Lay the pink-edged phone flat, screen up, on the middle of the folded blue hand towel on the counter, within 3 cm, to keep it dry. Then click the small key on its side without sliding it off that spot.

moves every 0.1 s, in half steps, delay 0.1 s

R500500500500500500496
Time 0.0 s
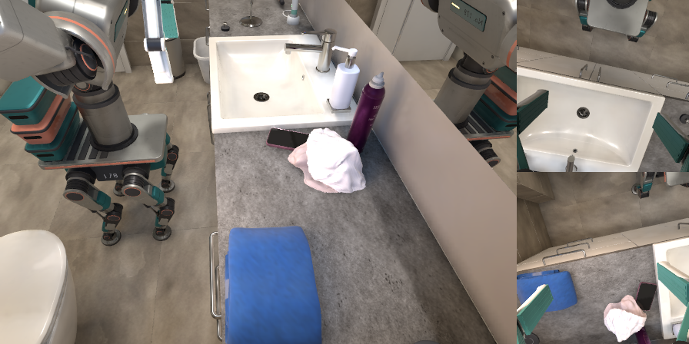C548 R461562371500600500488500599144e384531363 L445567503500600500488500599144e426529581

R509508507501494497500
R520522518499482494489
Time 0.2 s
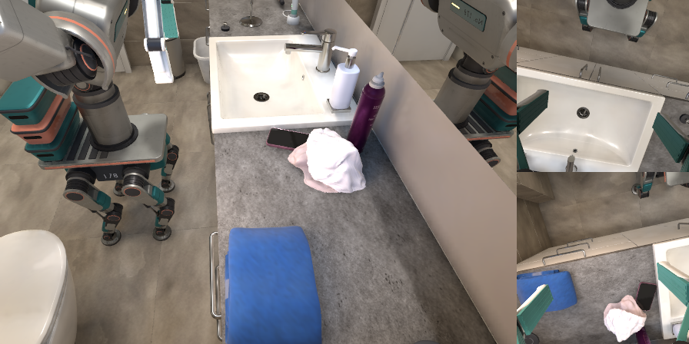C548 R461562371500600500487500599140e384531362 L445567503500600500488500599144e426529581

R538544533497462488500
R555562546494440482493
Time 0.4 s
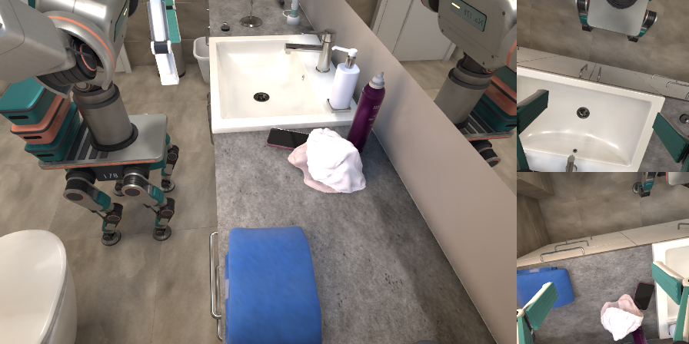C548 R464565373503600499480502598133e386533360 L445567503500600500488500599144e426529581

R566572556492416479500
R572576562487398478494
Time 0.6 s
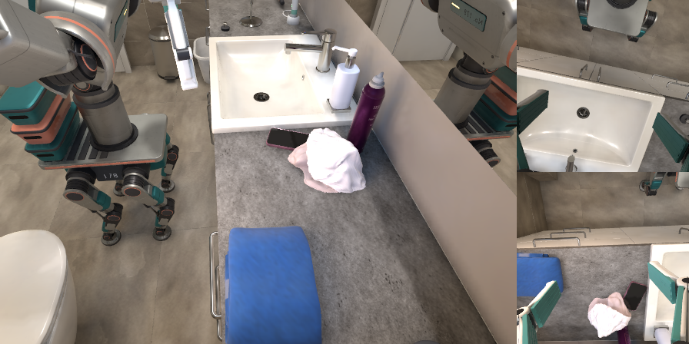C548 R469570377508600498460505592126e388537357 L445567503500600500488500599144e426529581

R573578564482388478500
R574578565478382478493e544548472
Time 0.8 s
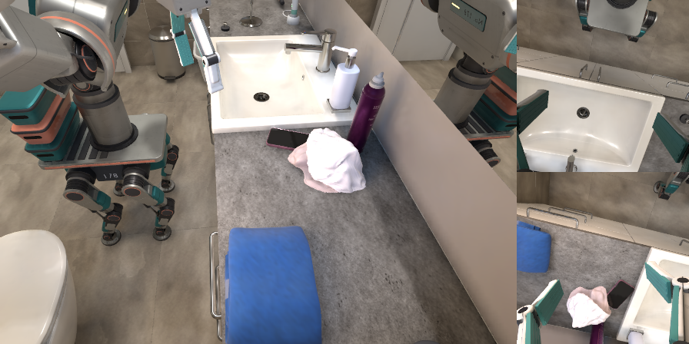C548 R475577383515599497435512575119e392541354 L445567503500600500488500599144e426529581

R575580563473382479500e545544478
R575580563469382479493e545536485
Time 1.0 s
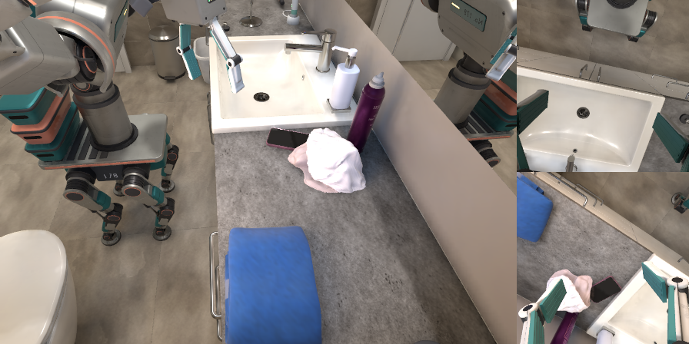C548 R481583388521598496415521548112e396544353 L445567503500600500488500599144e426529581

R575580563464384479500e544526492
R573578564459384482494e545516501
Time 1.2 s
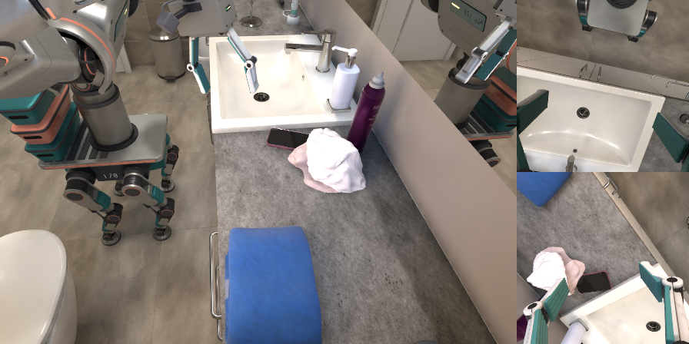C548 R485588392526596495407527525105e397546352 L445567503500600500488500599144e426529580

R573578564455386483500e549508508
R575580563451388485493e553502515
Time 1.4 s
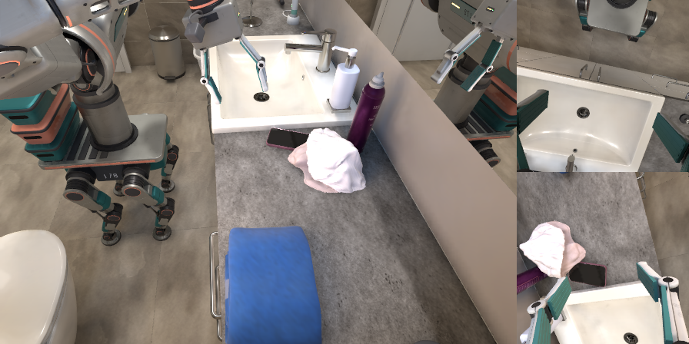C548 R492596398534594493407533482099e403547353 L445567503500600500488500599144e426529580

R576582562447388485500e556494523
R575582560442390488495e560490530
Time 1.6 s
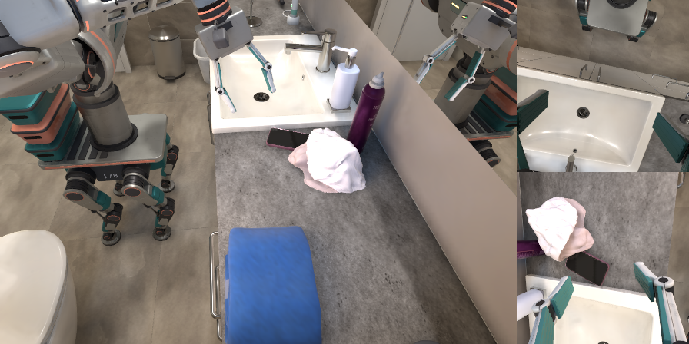C548 R499603403540591491419531450091e408546355 L445567503500600500488500599144e426529580

R571582553441396491500
R570582542443404494500
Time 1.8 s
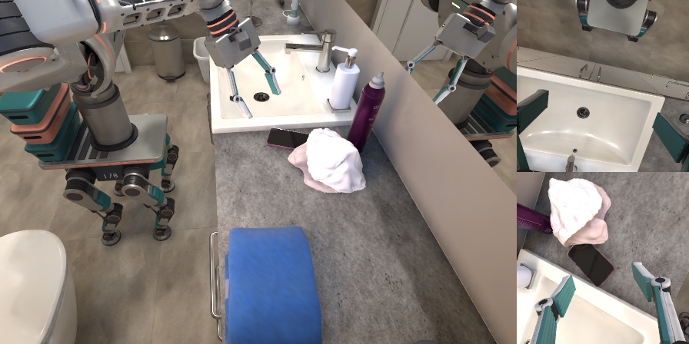C548 R504609408546588489439522424086e413545358 L445567503500600500488500599144e426529580

R564578529451420497500
R557572517463438497500
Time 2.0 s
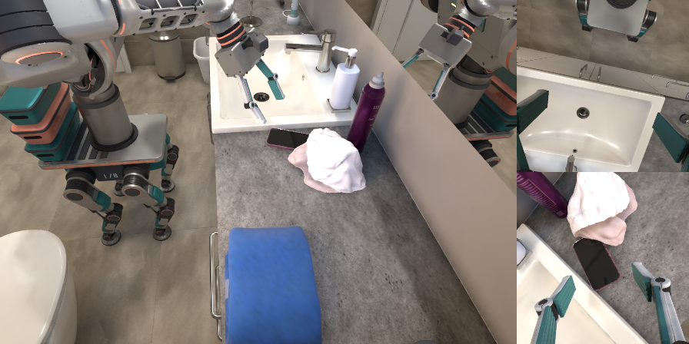C548 R510616411549586488460510409086e418544361 L446567503500600500488500599144e426529580

R550570510476462498500
R549570501487480498500
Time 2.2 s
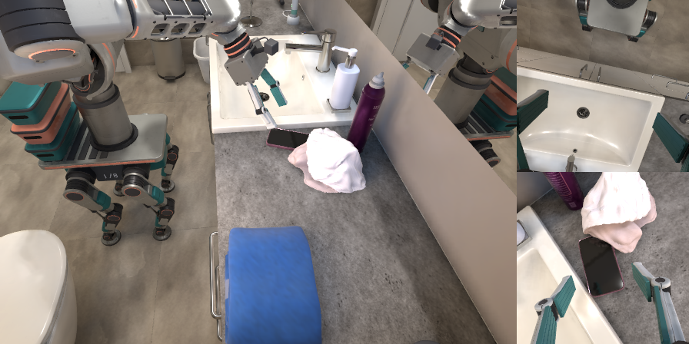C548 R514621412552585488473502404086e422545363 L445567503500600500488500599144e426529580

R545566497
R538558494
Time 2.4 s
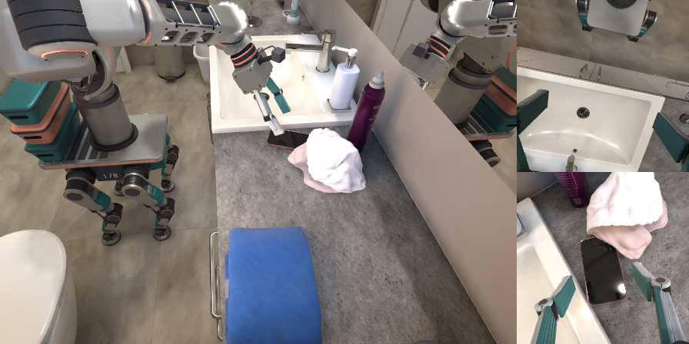C548 R518627412552585487476500403086e426546365 L445567503500600500488500599144e426529580

R528542492
R516524495501500497500
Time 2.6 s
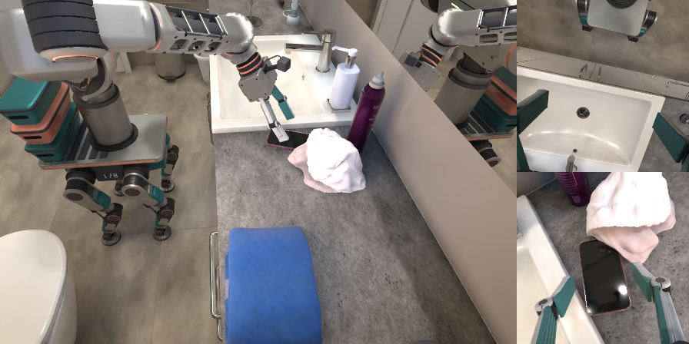C548 R521631412552584487476500403086e429548365 L445567503500600500488500599144e426529580

hold
R502502499
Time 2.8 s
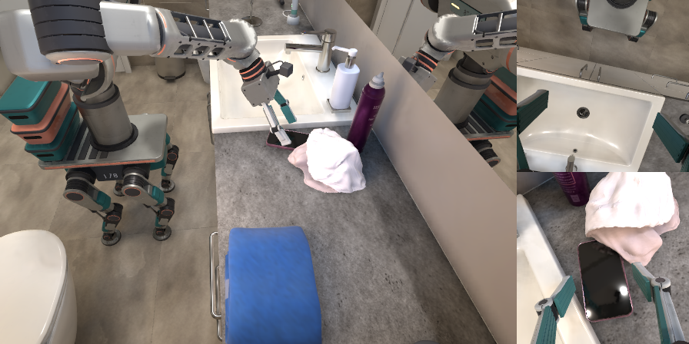C548 R522633411553584487476500403086e429548365 L445567503500600500488500599144e426529580

hold
hold
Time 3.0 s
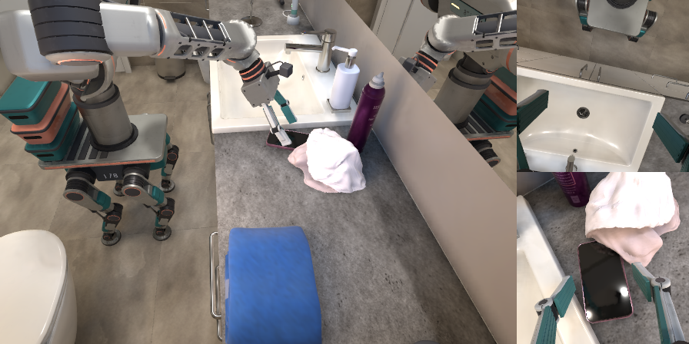C548 R522633411553584487476500403086e429549365 L445567503500600500488500599144e426529580

R500502500
R500504500
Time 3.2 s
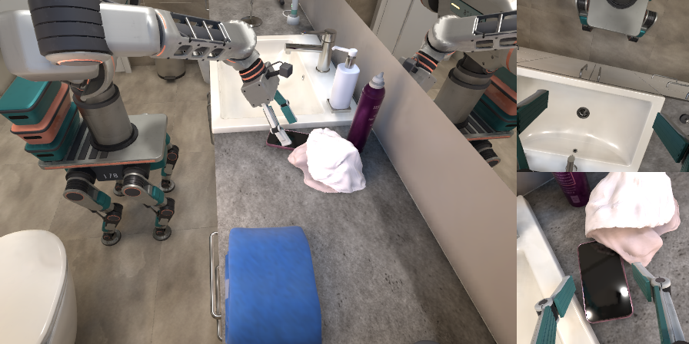C548 R522633411553584487476500403086e429549365 L445567503500600500488500599144e426529581

R500508500498500501500
R503512501
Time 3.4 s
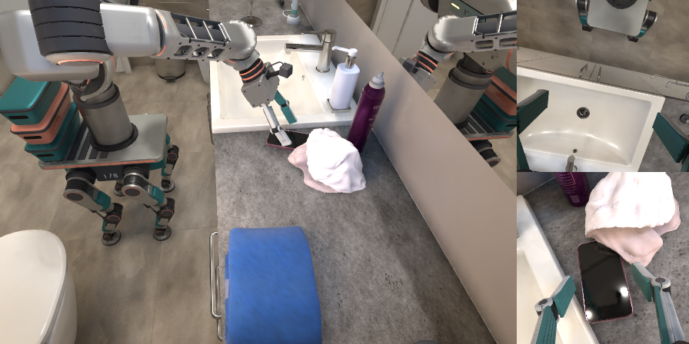C548 R522633411553584487476500403086e429549365 L445567503500600500488500599144e426529581

R504514500
R506512499
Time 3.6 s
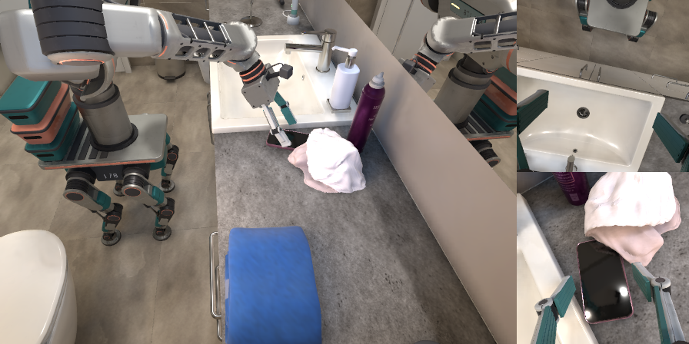C548 R522634411553584487476500403086e430549366 L445567503500600500488500599144e426529581

R508510498
R508510498
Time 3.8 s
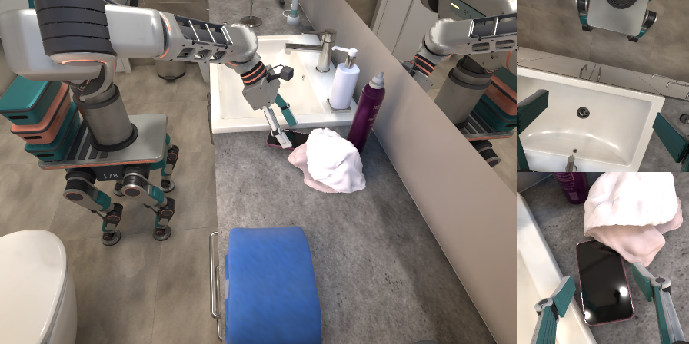C548 R522635411553584487476500403086e431549366 L445567503500600500488500599144e426529581

R508512498
R508512498
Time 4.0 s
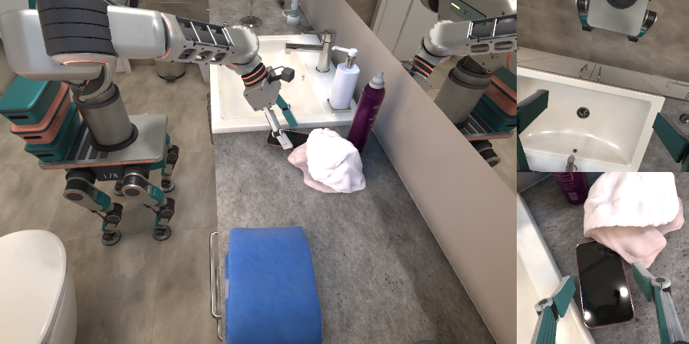C548 R523636411553584487476500403086e431550366 L445567503500600500488500599144e426529580

R508512498
R506510499
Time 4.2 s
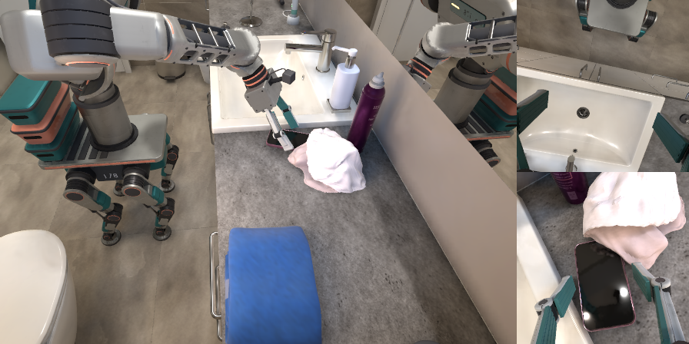C548 R524637411553584487476500403086e432550366 L445567503500600500488500599144e426529581

R506510499
R506512499
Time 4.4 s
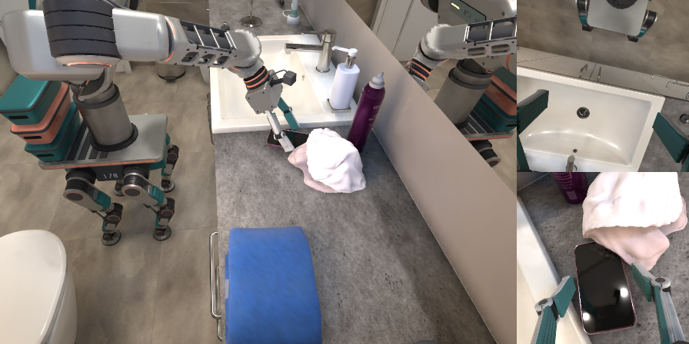C548 R524638411553584487476500403086e433550366 L445567503500600500488500599144e426529580

R506512499
R504514500
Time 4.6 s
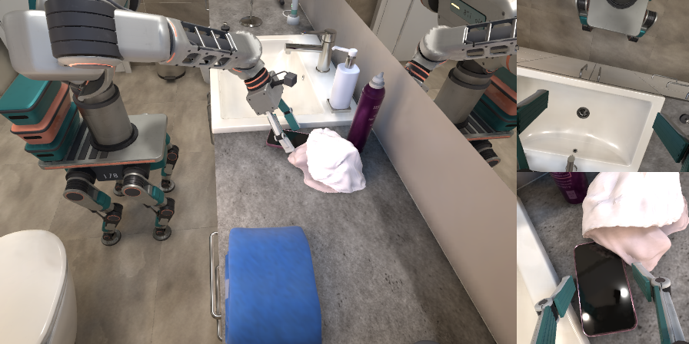C548 R525639411553584487476500403086e433551367 L445567503500600500488500599144e426529580

R502512499
R502514499
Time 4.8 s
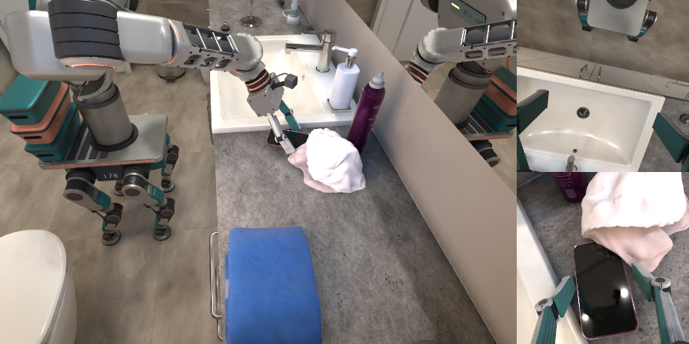C548 R525640411553584487476500403086e434551367 L445567503500600500488500599144e426529580

R500500500
hold
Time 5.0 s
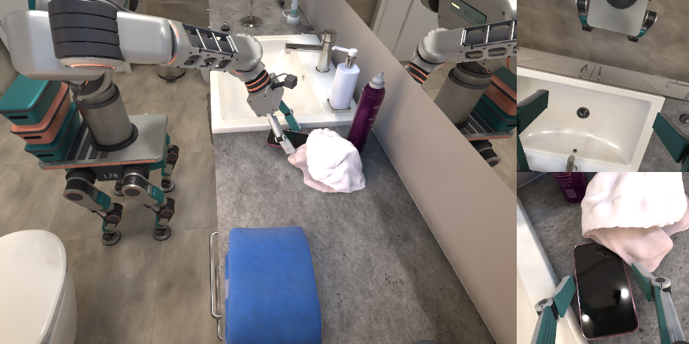C548 R525640411553584487476500403086e434551367 L445567503500600500488500599144e426529580

hold
hold
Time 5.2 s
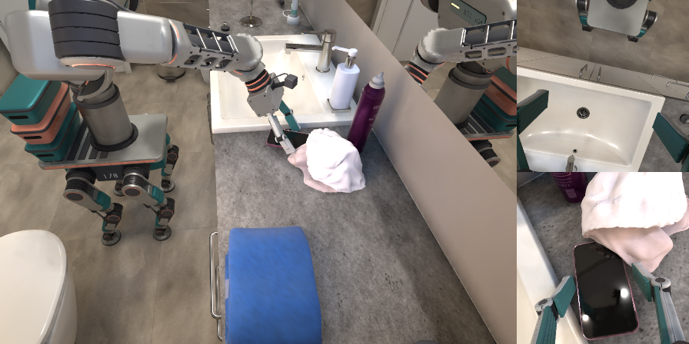C548 R525640411553584487476500403086e434551367 L445568503500600500488500599144e426530581

hold
hold
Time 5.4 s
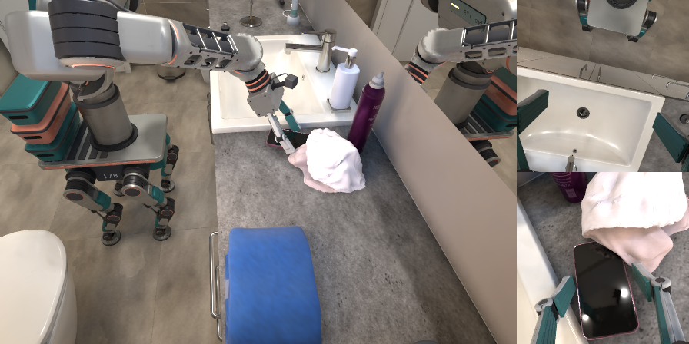C548 R525640411553584487476500403086e434551367 L445567503500600500488500599144e426529581

R502498499
R502496499500502500485
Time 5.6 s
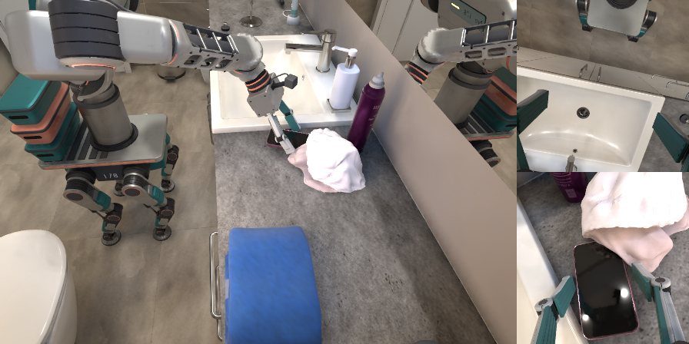C548 R525640411553584487476500403086e434551367 L445567503500600500488500599144e426529581

hold
R500496500
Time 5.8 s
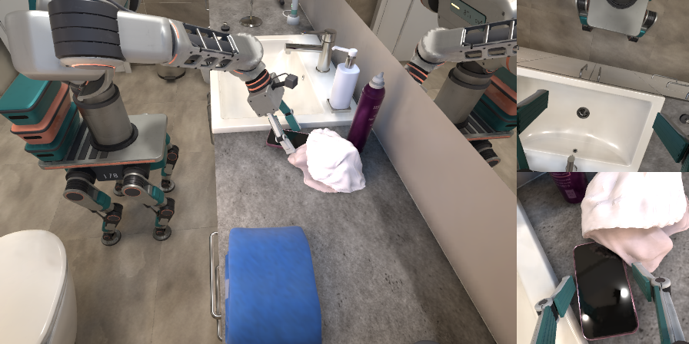C548 R525639411553584487476500403085e434551367 L445567503500600500488500599144e426529580

R500498500500500500500
hold
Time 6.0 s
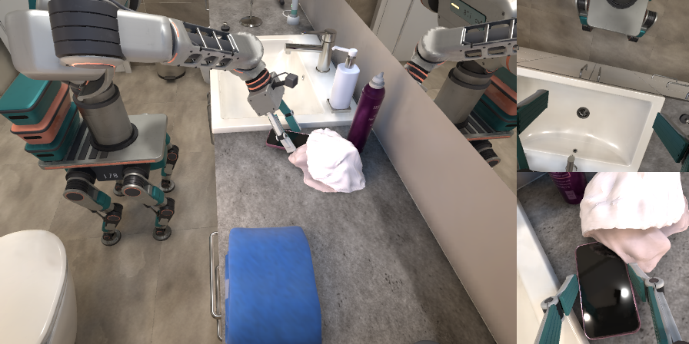C548 R525639411553584486476500403075e434551367 L445567503500600500488500599144e426529580

hold
R497500499500498500494
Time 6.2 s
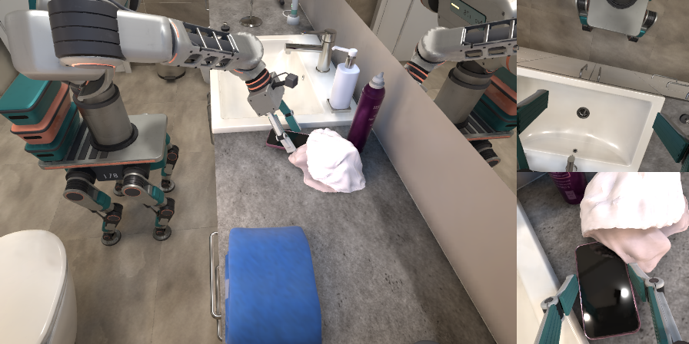C548 R525639411553584487476500403075e433551367 L445567503500600500488500599144e426529580

R493498500500492500500
R486498499500484500500
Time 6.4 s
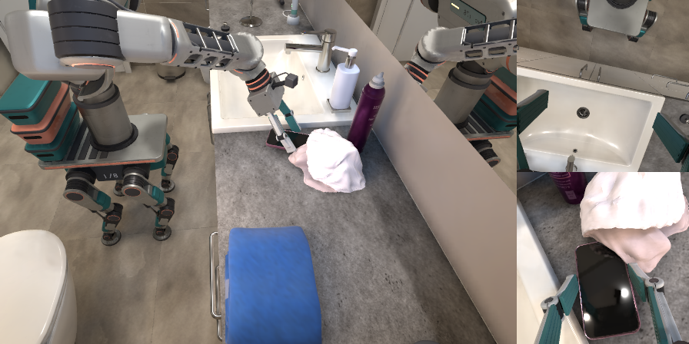C548 R525639411553584487477500403075e433551366 L445567503500600500488500599144e426529580

R474496499500474500500
R461492498500466500500
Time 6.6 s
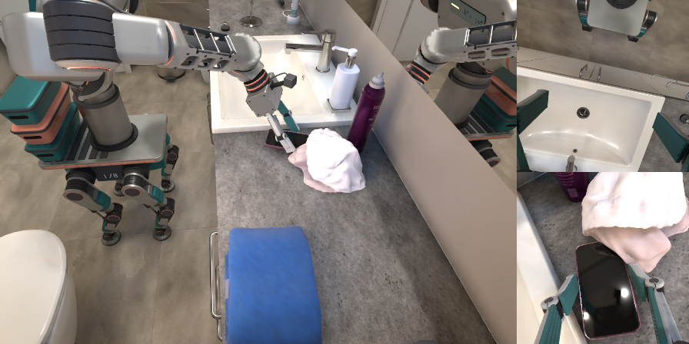C548 R523639410554584490483500401075e431552364 L445567503500600500488500599144e426529580

R437478496500464500500
R417458494500468500500
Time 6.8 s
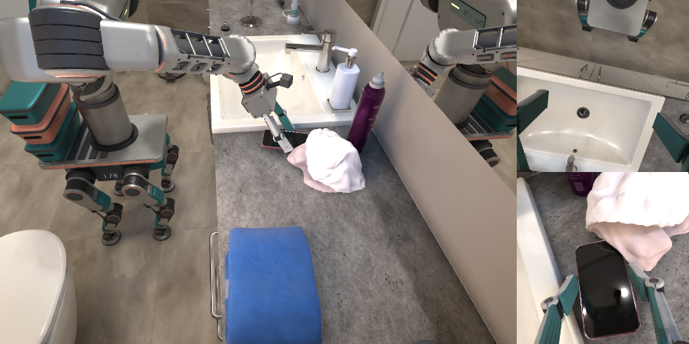C548 R519638410554584496493500400075e425554359 L445567503500600500488500599144e426529581

R415430495
R431412497501496502500
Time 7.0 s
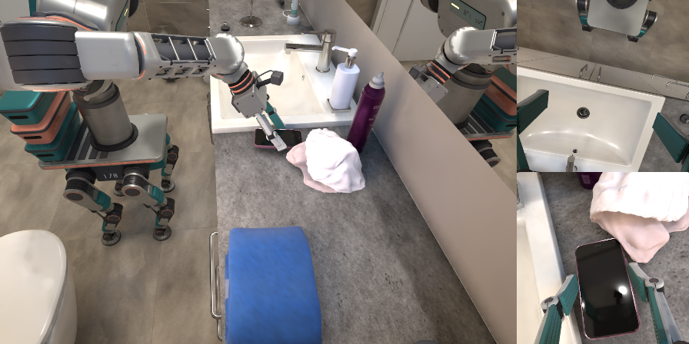C548 R512633409555583501501500400075e417555353 L445567503500600500488500599144e426529581

R452414498499506503500
R470430497499510503500
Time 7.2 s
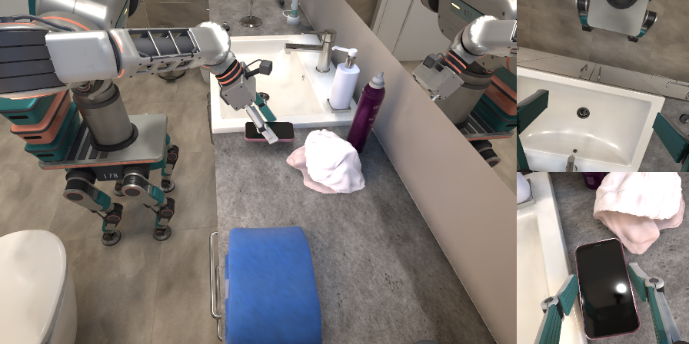C548 R507626409555584500500500400075e412554352 L445567503500600500488500599144e426529581

R483456499
hold
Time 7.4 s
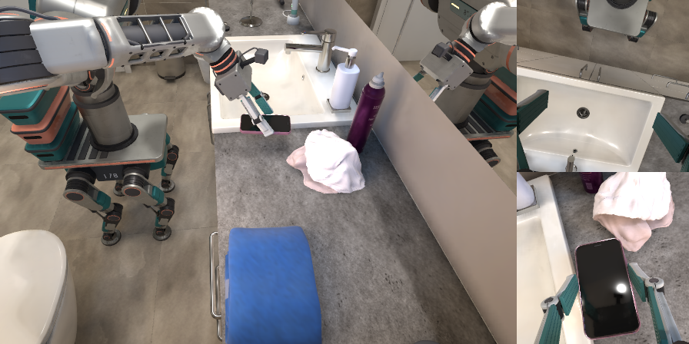C548 R505621409554584499498500400075e410552352 L445567503500600500488500599144e426529580

R497492499500502500500
R500498500
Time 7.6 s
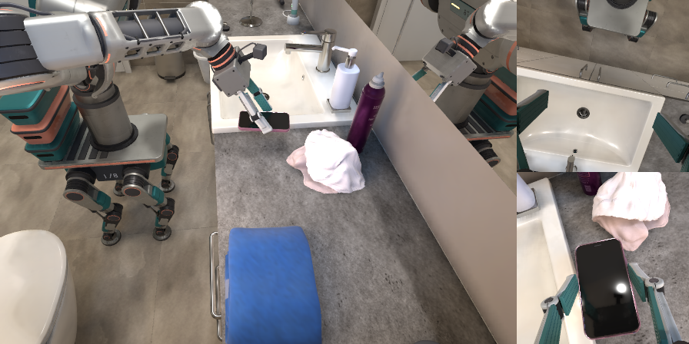C548 R505620409554584498497500400075e410551352 L445567503500600500488500599144e426529580

hold
hold
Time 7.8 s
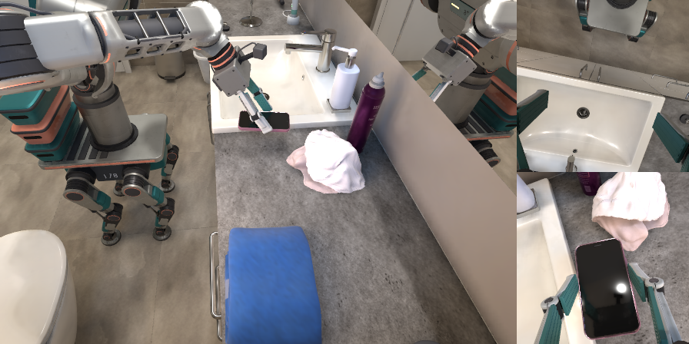C548 R505620409554584498497500400075e410551352 L445567503500600500488500599144e426529580

R501498478500506500500
R501496451500512500500
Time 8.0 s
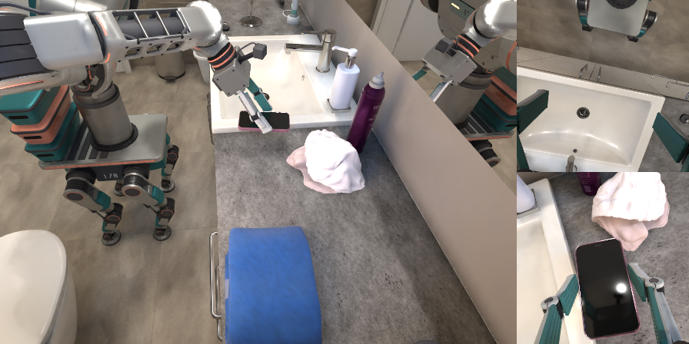C548 R505620408554584498496500400075e409551352 L445567503500600500488500599144e426529580

R501494413500520500500
R499494386500526500500
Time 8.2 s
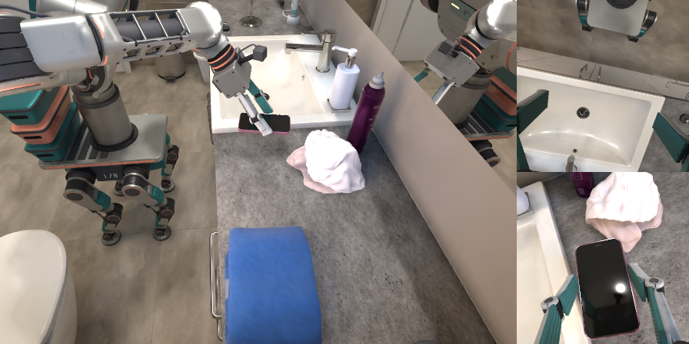C548 R505620403554584496492500400075e407553350 L445567503500600500488500599144e426529581

R503492368500530500500
R502492359498534501500e458540469
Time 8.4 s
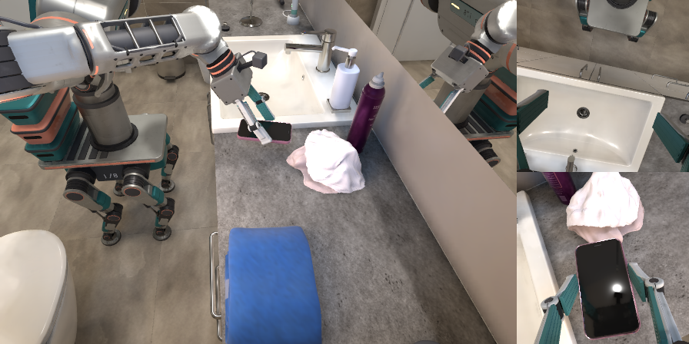C548 R506619392554584492484501401075e403557347 L445567503500600500488500599144e426529581

R502492352498536501500e461536474
R501492350498536501500
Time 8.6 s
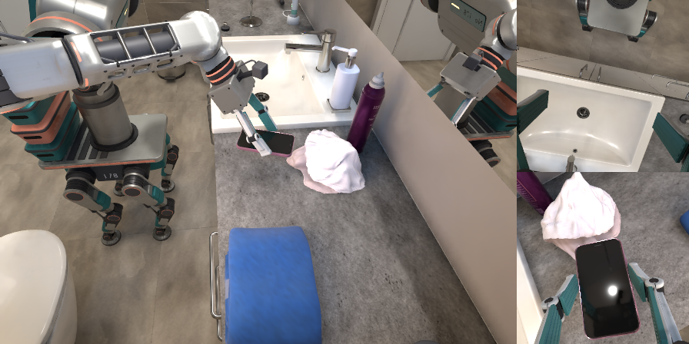C548 R506619381552584487475501403075e400560345 L445567503500600500488500599144e426529581

R500492348498536501500
R500490351498536501500
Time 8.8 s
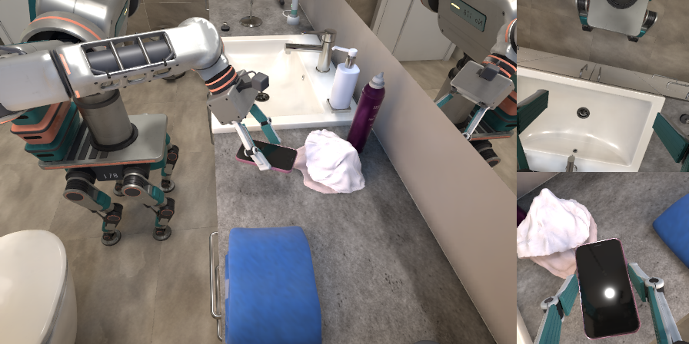C548 R506618372551584483468501405075e398562344 L445567503500600500488500599144e426529581

R500490348497536499500
R500490348497536499500
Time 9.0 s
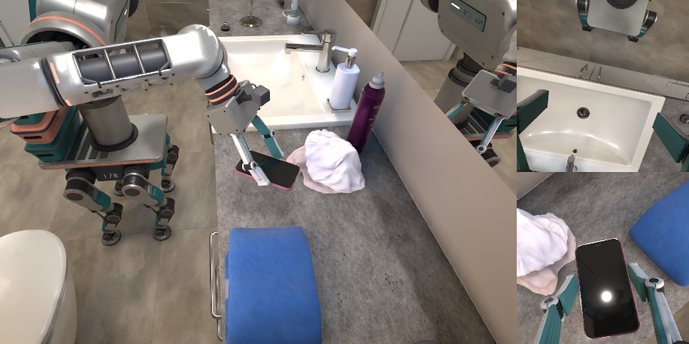C548 R506617357549584477456501410075e395564343 L445567503500600500488500599144e426529581

R500490348497536499500
R500490351498536501500
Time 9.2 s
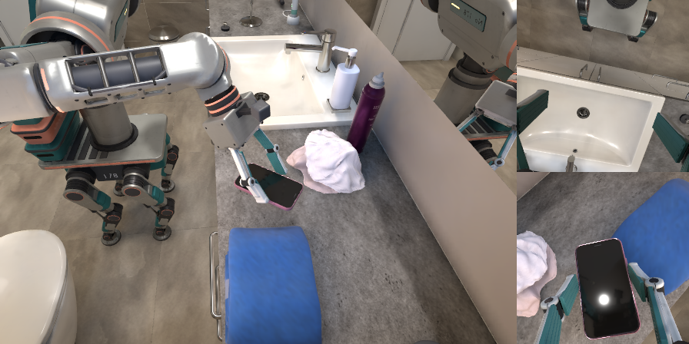C548 R507617344546584472448501415075e394564342 L445567503500600500488500599144e426529581

R500494356498532501500
R500502360498528501500
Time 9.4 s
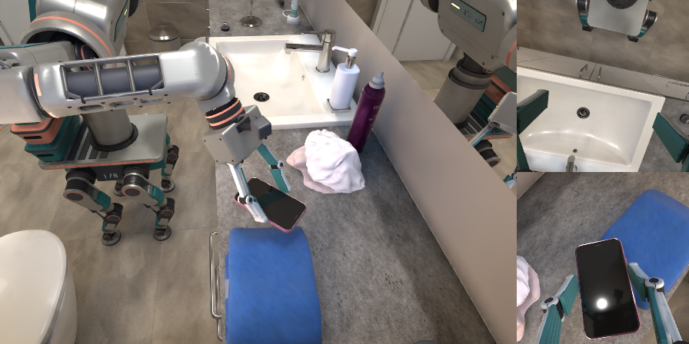C548 R507616332543584468440501420075e395564342 L445567503500600500488500599144e426529581

R500510374497522499500
R500518391497516499500
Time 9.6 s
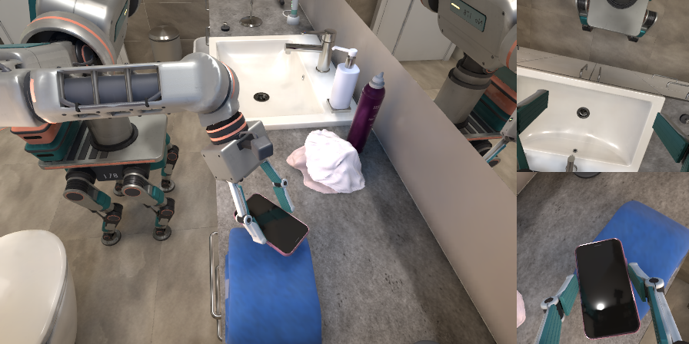C548 R507617321541585465435500424075e396565342 L445567503500600500488500599144e426529581

R500522414
R501522432e507530491
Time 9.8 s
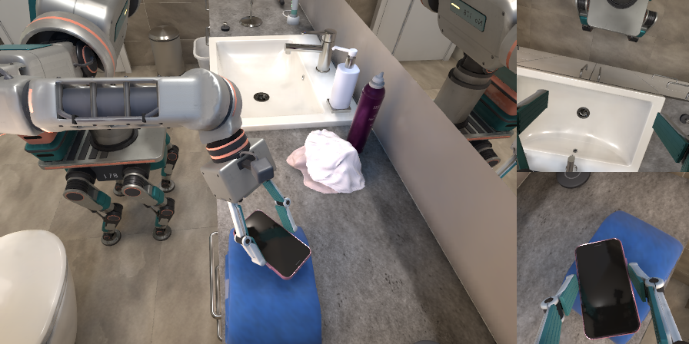C548 R507619314540584464432500427075e397566342 L445567503500600500488500599144e426529581

R500514458e503522493
R501506478
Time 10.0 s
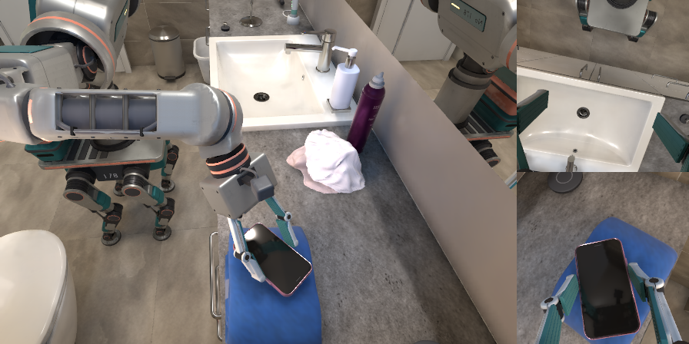C548 R507621309540584463432500427075e397569341 L445567503500600500488500599144e426529581

hold
hold
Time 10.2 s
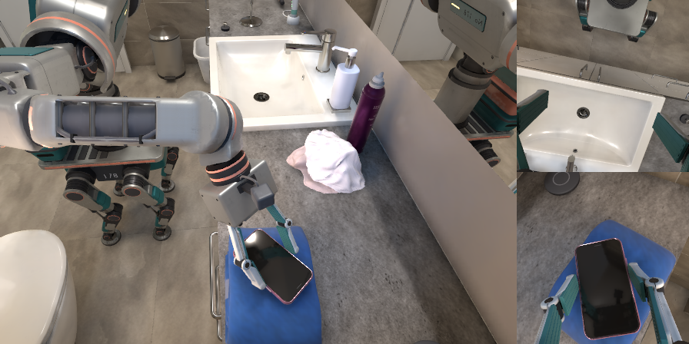C548 R507621308540584463432500427075e397569341 L445567503500600500488500599144e426529581

hold
R500500500
R500502500
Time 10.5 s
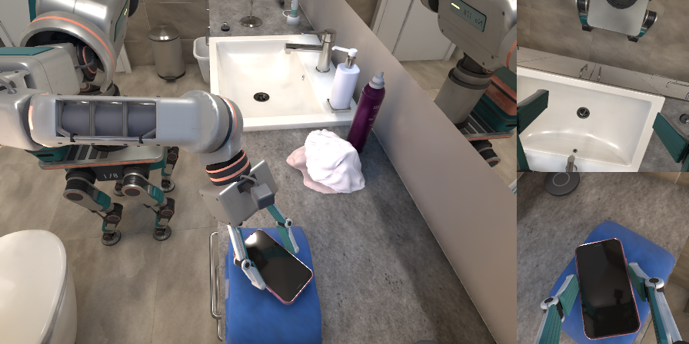C548 R507621308540584463432500427075e397569341 L445567503500600500488500599144e426529580

R500506500
R500510500
R500514500
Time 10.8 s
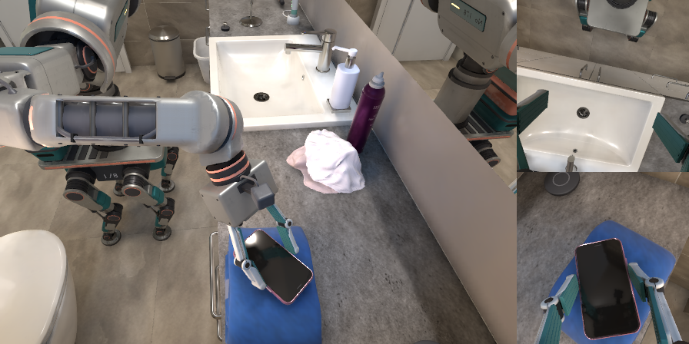C548 R507621308540584463432500427075e397570341 L445567503500600500488500599144e426529580

R501514502
R500514500
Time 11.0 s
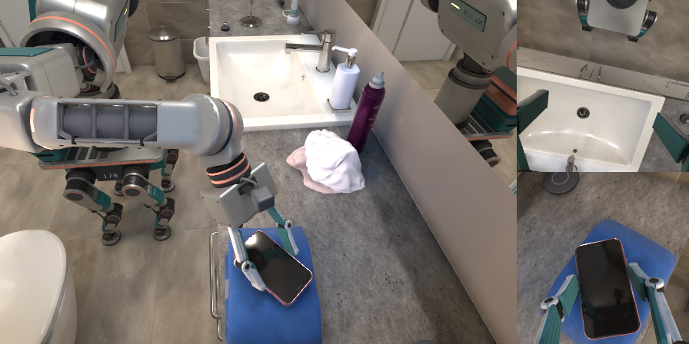C548 R507622308540584463432500427075e397570341 L445567503500600500488500599144e426529580

R500514500
R500512500
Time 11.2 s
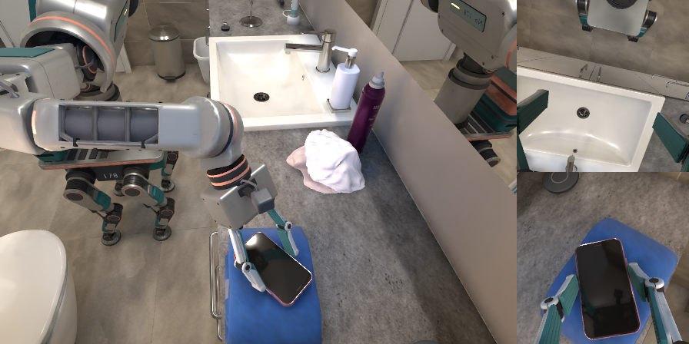C548 R507624308540584463432500427075e397571341 L445567503500600500488500599144e426529580

R500512500
R500510500
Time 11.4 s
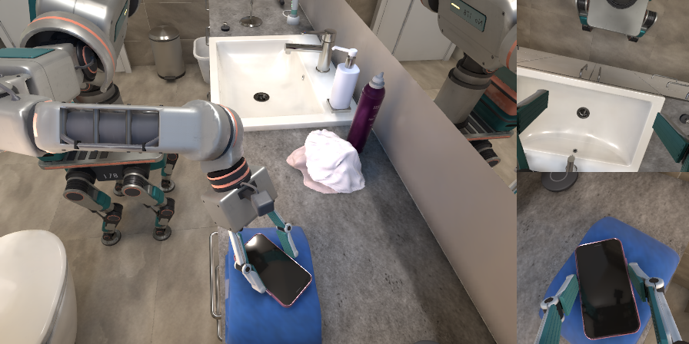C548 R507625308540584463432500427075e397571340 L445567503500600500488500599144e426529580

R498512501
R500498500
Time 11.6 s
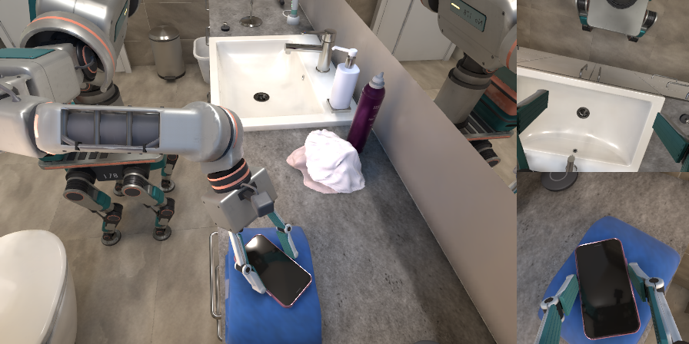C548 R507625308540584463432500427075e397572340 L445567503500600500488500599144e426529580

R500498500
hold
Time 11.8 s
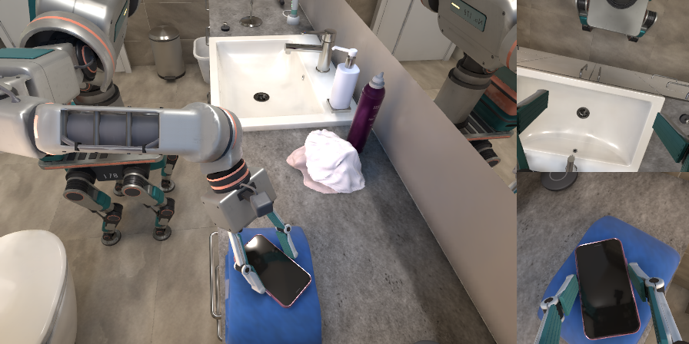C548 R507626308540584463432500427075e397572340 L445567503500600500488500599144e426529580

hold
hold
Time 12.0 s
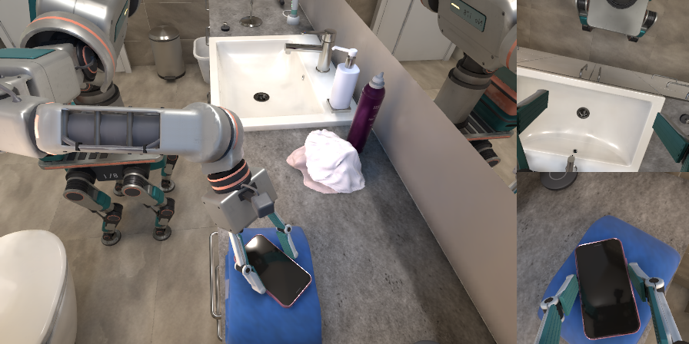C548 R507625308539584463432500427075e397571340 L445567503500600500488500599144e426529581

hold
R500500500500500500513
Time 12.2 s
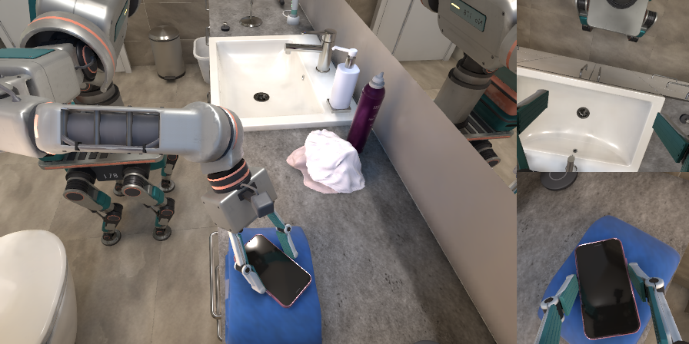C548 R507625308540584463432500427075e397571340 L445567503500600500488500599144e426529580

hold
hold
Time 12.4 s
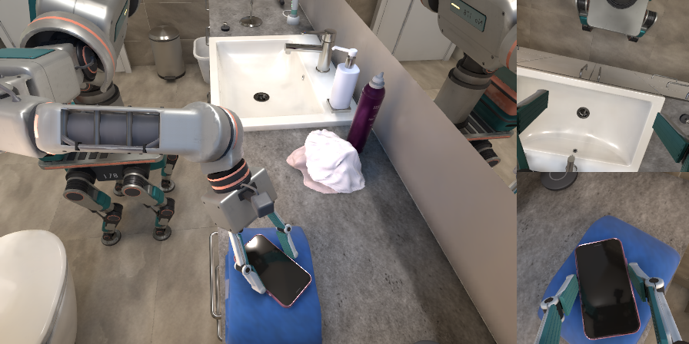C548 R507625308540584463432500427083e397571340 L445567503500600500488500599144e426529580

R500500500
hold
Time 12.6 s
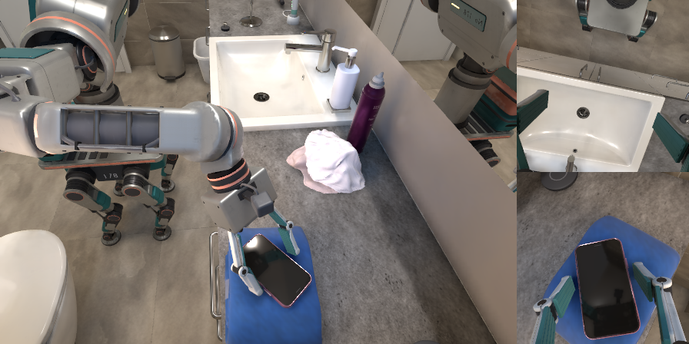C548 R507625308540584463432500427088e397571340 L445567503500600500488500599144e426529580

hold
R508498493
R513498487
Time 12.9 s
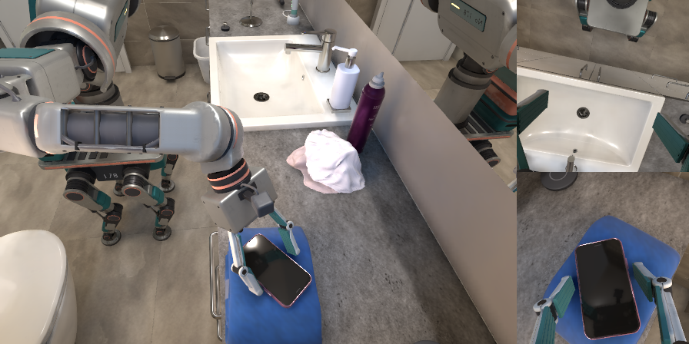C548 R507625308540584463432500427088e398571340 L445567503500600500488500599144e426529581

R519500482
R519500484499502498500
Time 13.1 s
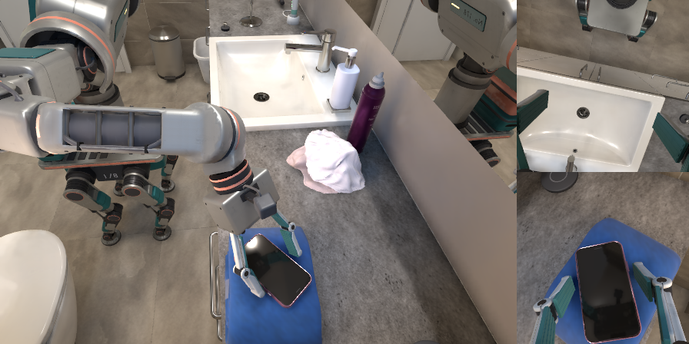C548 R509625307539584463432500427088e399571341 L445567503500600500488500599144e426529580

R514500489
hold
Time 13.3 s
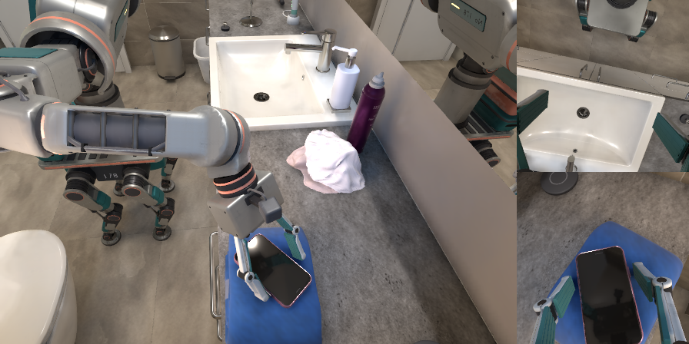C548 R510625306539584463431500427088e401571341 L445567503500600500488500599144e426529580

hold
hold
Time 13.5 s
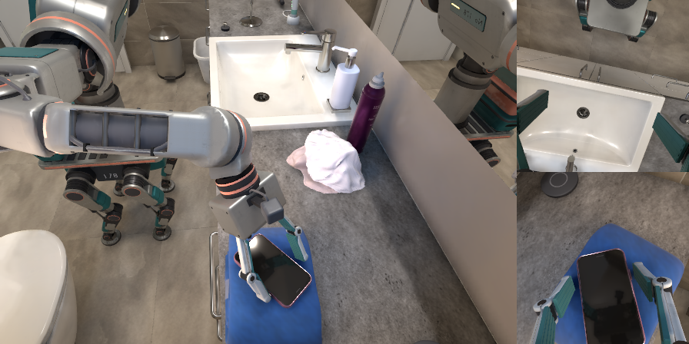C548 R511625305540584462431500427088e401571341 L445567503500600500488500599144e426529580

hold
R500500500500500500483
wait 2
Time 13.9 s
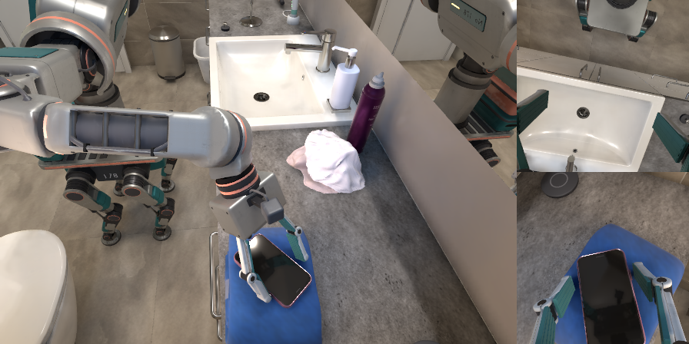C548 R511625305540584462431500427086e401571341 L445567503500600500488500599144e426529580

hold
hold
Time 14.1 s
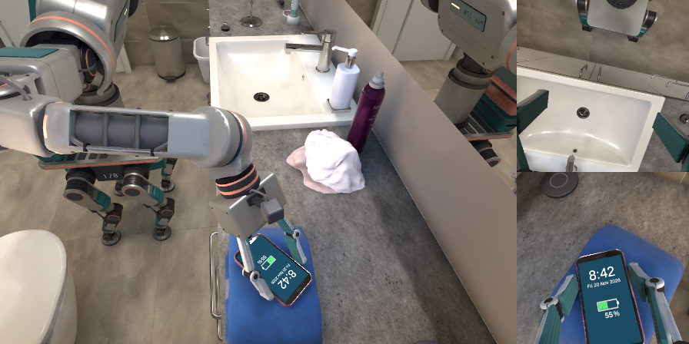C548 R511625305540584462431500427076e401571341 L445567503500600500488500599144e426529580

hold
R500500500500500500518
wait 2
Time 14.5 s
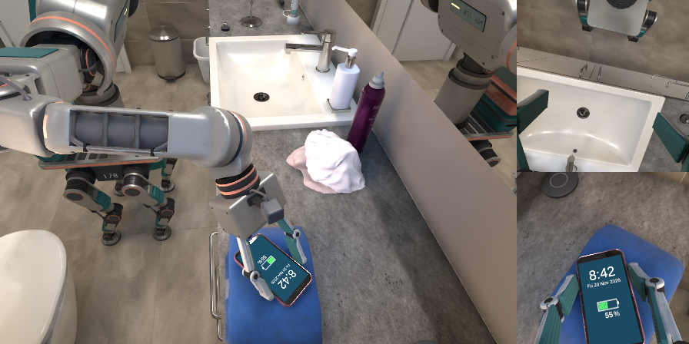C548 R511625305540584462431500427076e401571341 L445567503500600500488500599144e426529581

hold
hold
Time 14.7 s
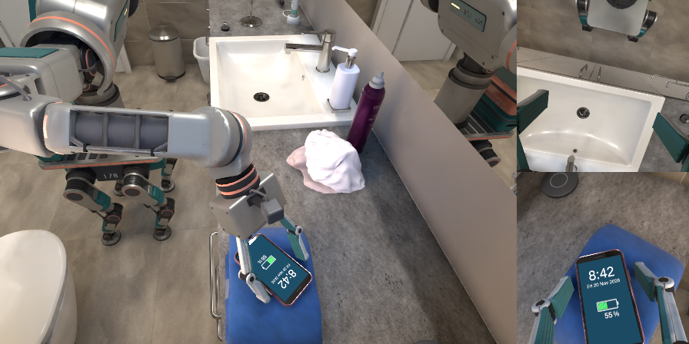C548 R511625305540584462431500427094e401571341 L445567503500600500488500599144e426529580

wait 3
R495482503
R491464508
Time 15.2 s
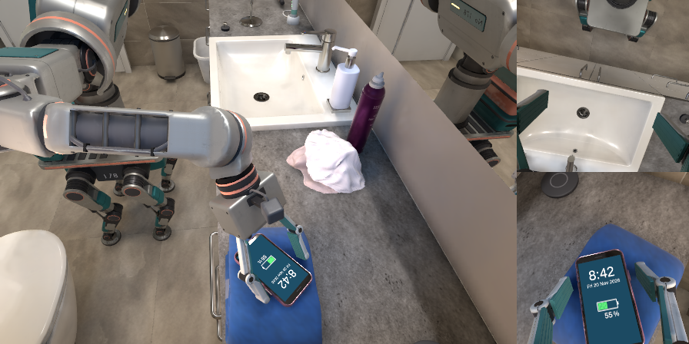C548 R511625305540584462431500427094e401571341 L445567503500600500488500599144e426529581

R480436517
R471420526
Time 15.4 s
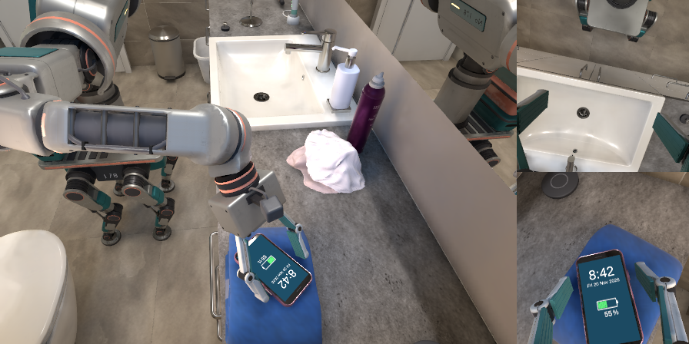C548 R510622306540584462431500427094e400569342 L445567503500600500488500599144e426529580

R458410539
R448410550
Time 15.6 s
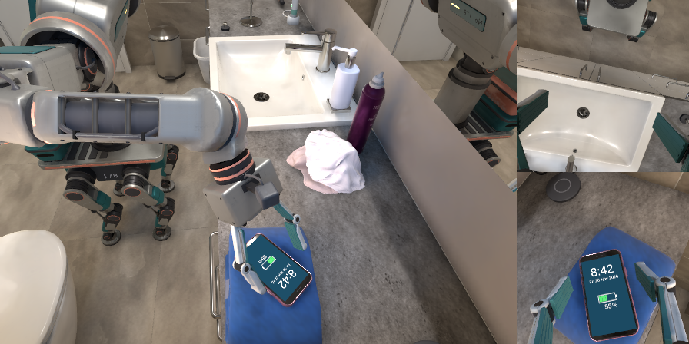C548 R508615308540583462431500427094e397565342 L445567503500600500488500599144e426529580

R444416554501500502500e447458508
R445426552
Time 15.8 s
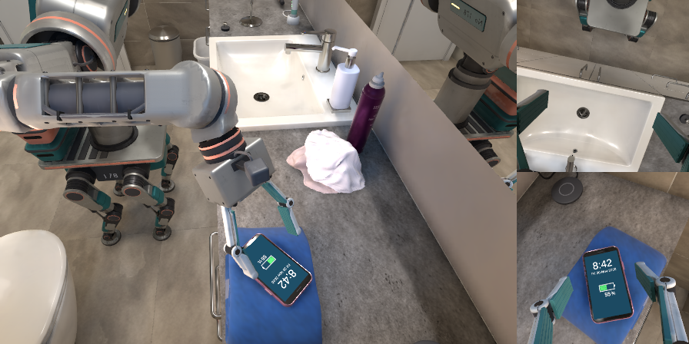C548 R503608312540583462431500427094e392561343 L445567503500600500488500599144e426529580

R454444544
R466458532
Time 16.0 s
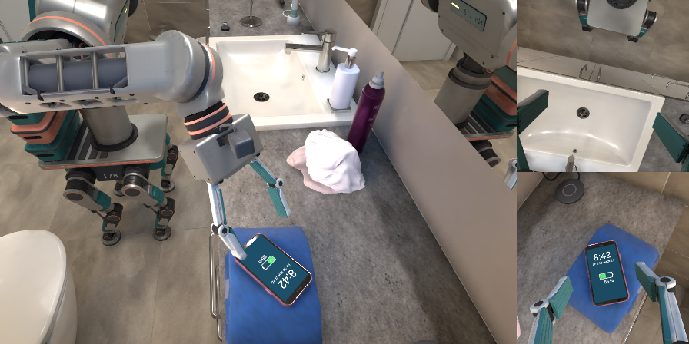C548 R499601316540583462431500427094e388559343 L445567503500600500488500599144e426529580

R480476521
hold
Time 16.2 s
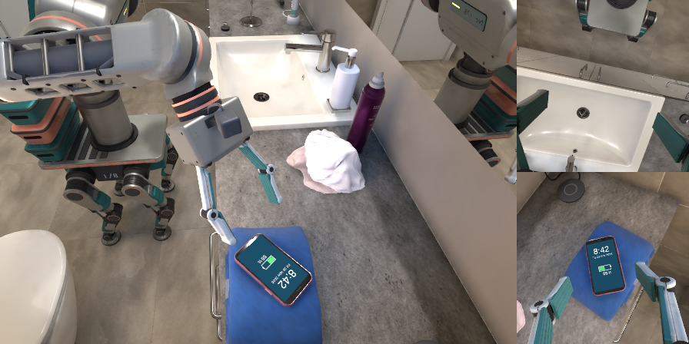C548 R496599318540583462431500427094e387558344 L445567503500600500488500599144e426529580

hold
hold
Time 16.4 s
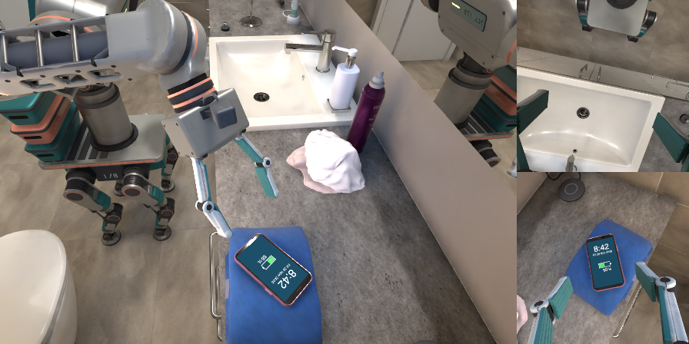C548 R495597320540584462431500427094e386557344 L445567503500600500488500599144e426529581

hold
hold
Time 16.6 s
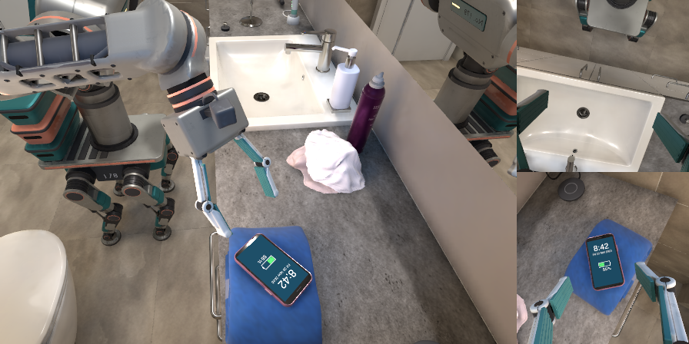C548 R495597320540584462431500427094e386557344 L445567503500600500488500599144e426529581

hold
hold
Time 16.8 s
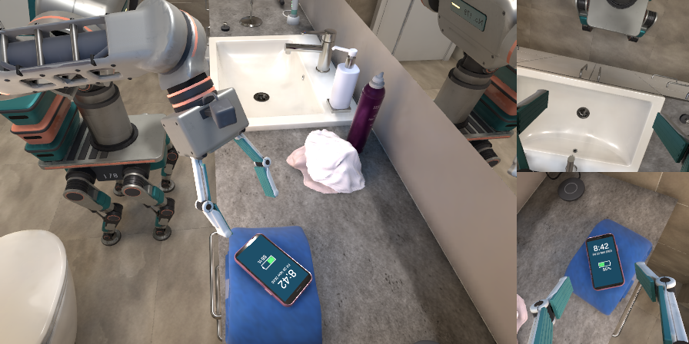C548 R495597320540584462431500427094e386557344 L445567503500600500488500599144e426529581

hold
hold
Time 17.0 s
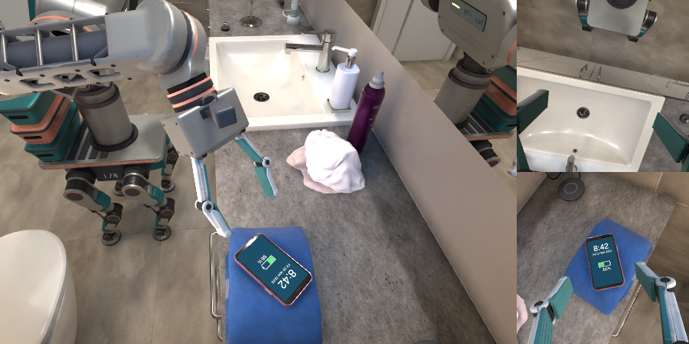C548 R495597320540584462431500427094e386557344 L445567503500600500488500599144e426529581

hold
hold
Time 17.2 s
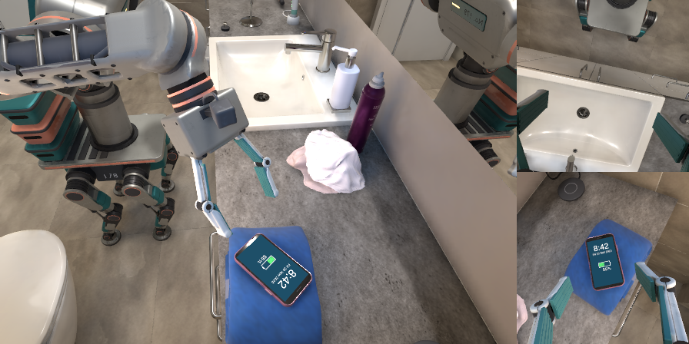C548 R495597320540584462431500427094e386557344 L445567503500600500488500599144e426529581

done
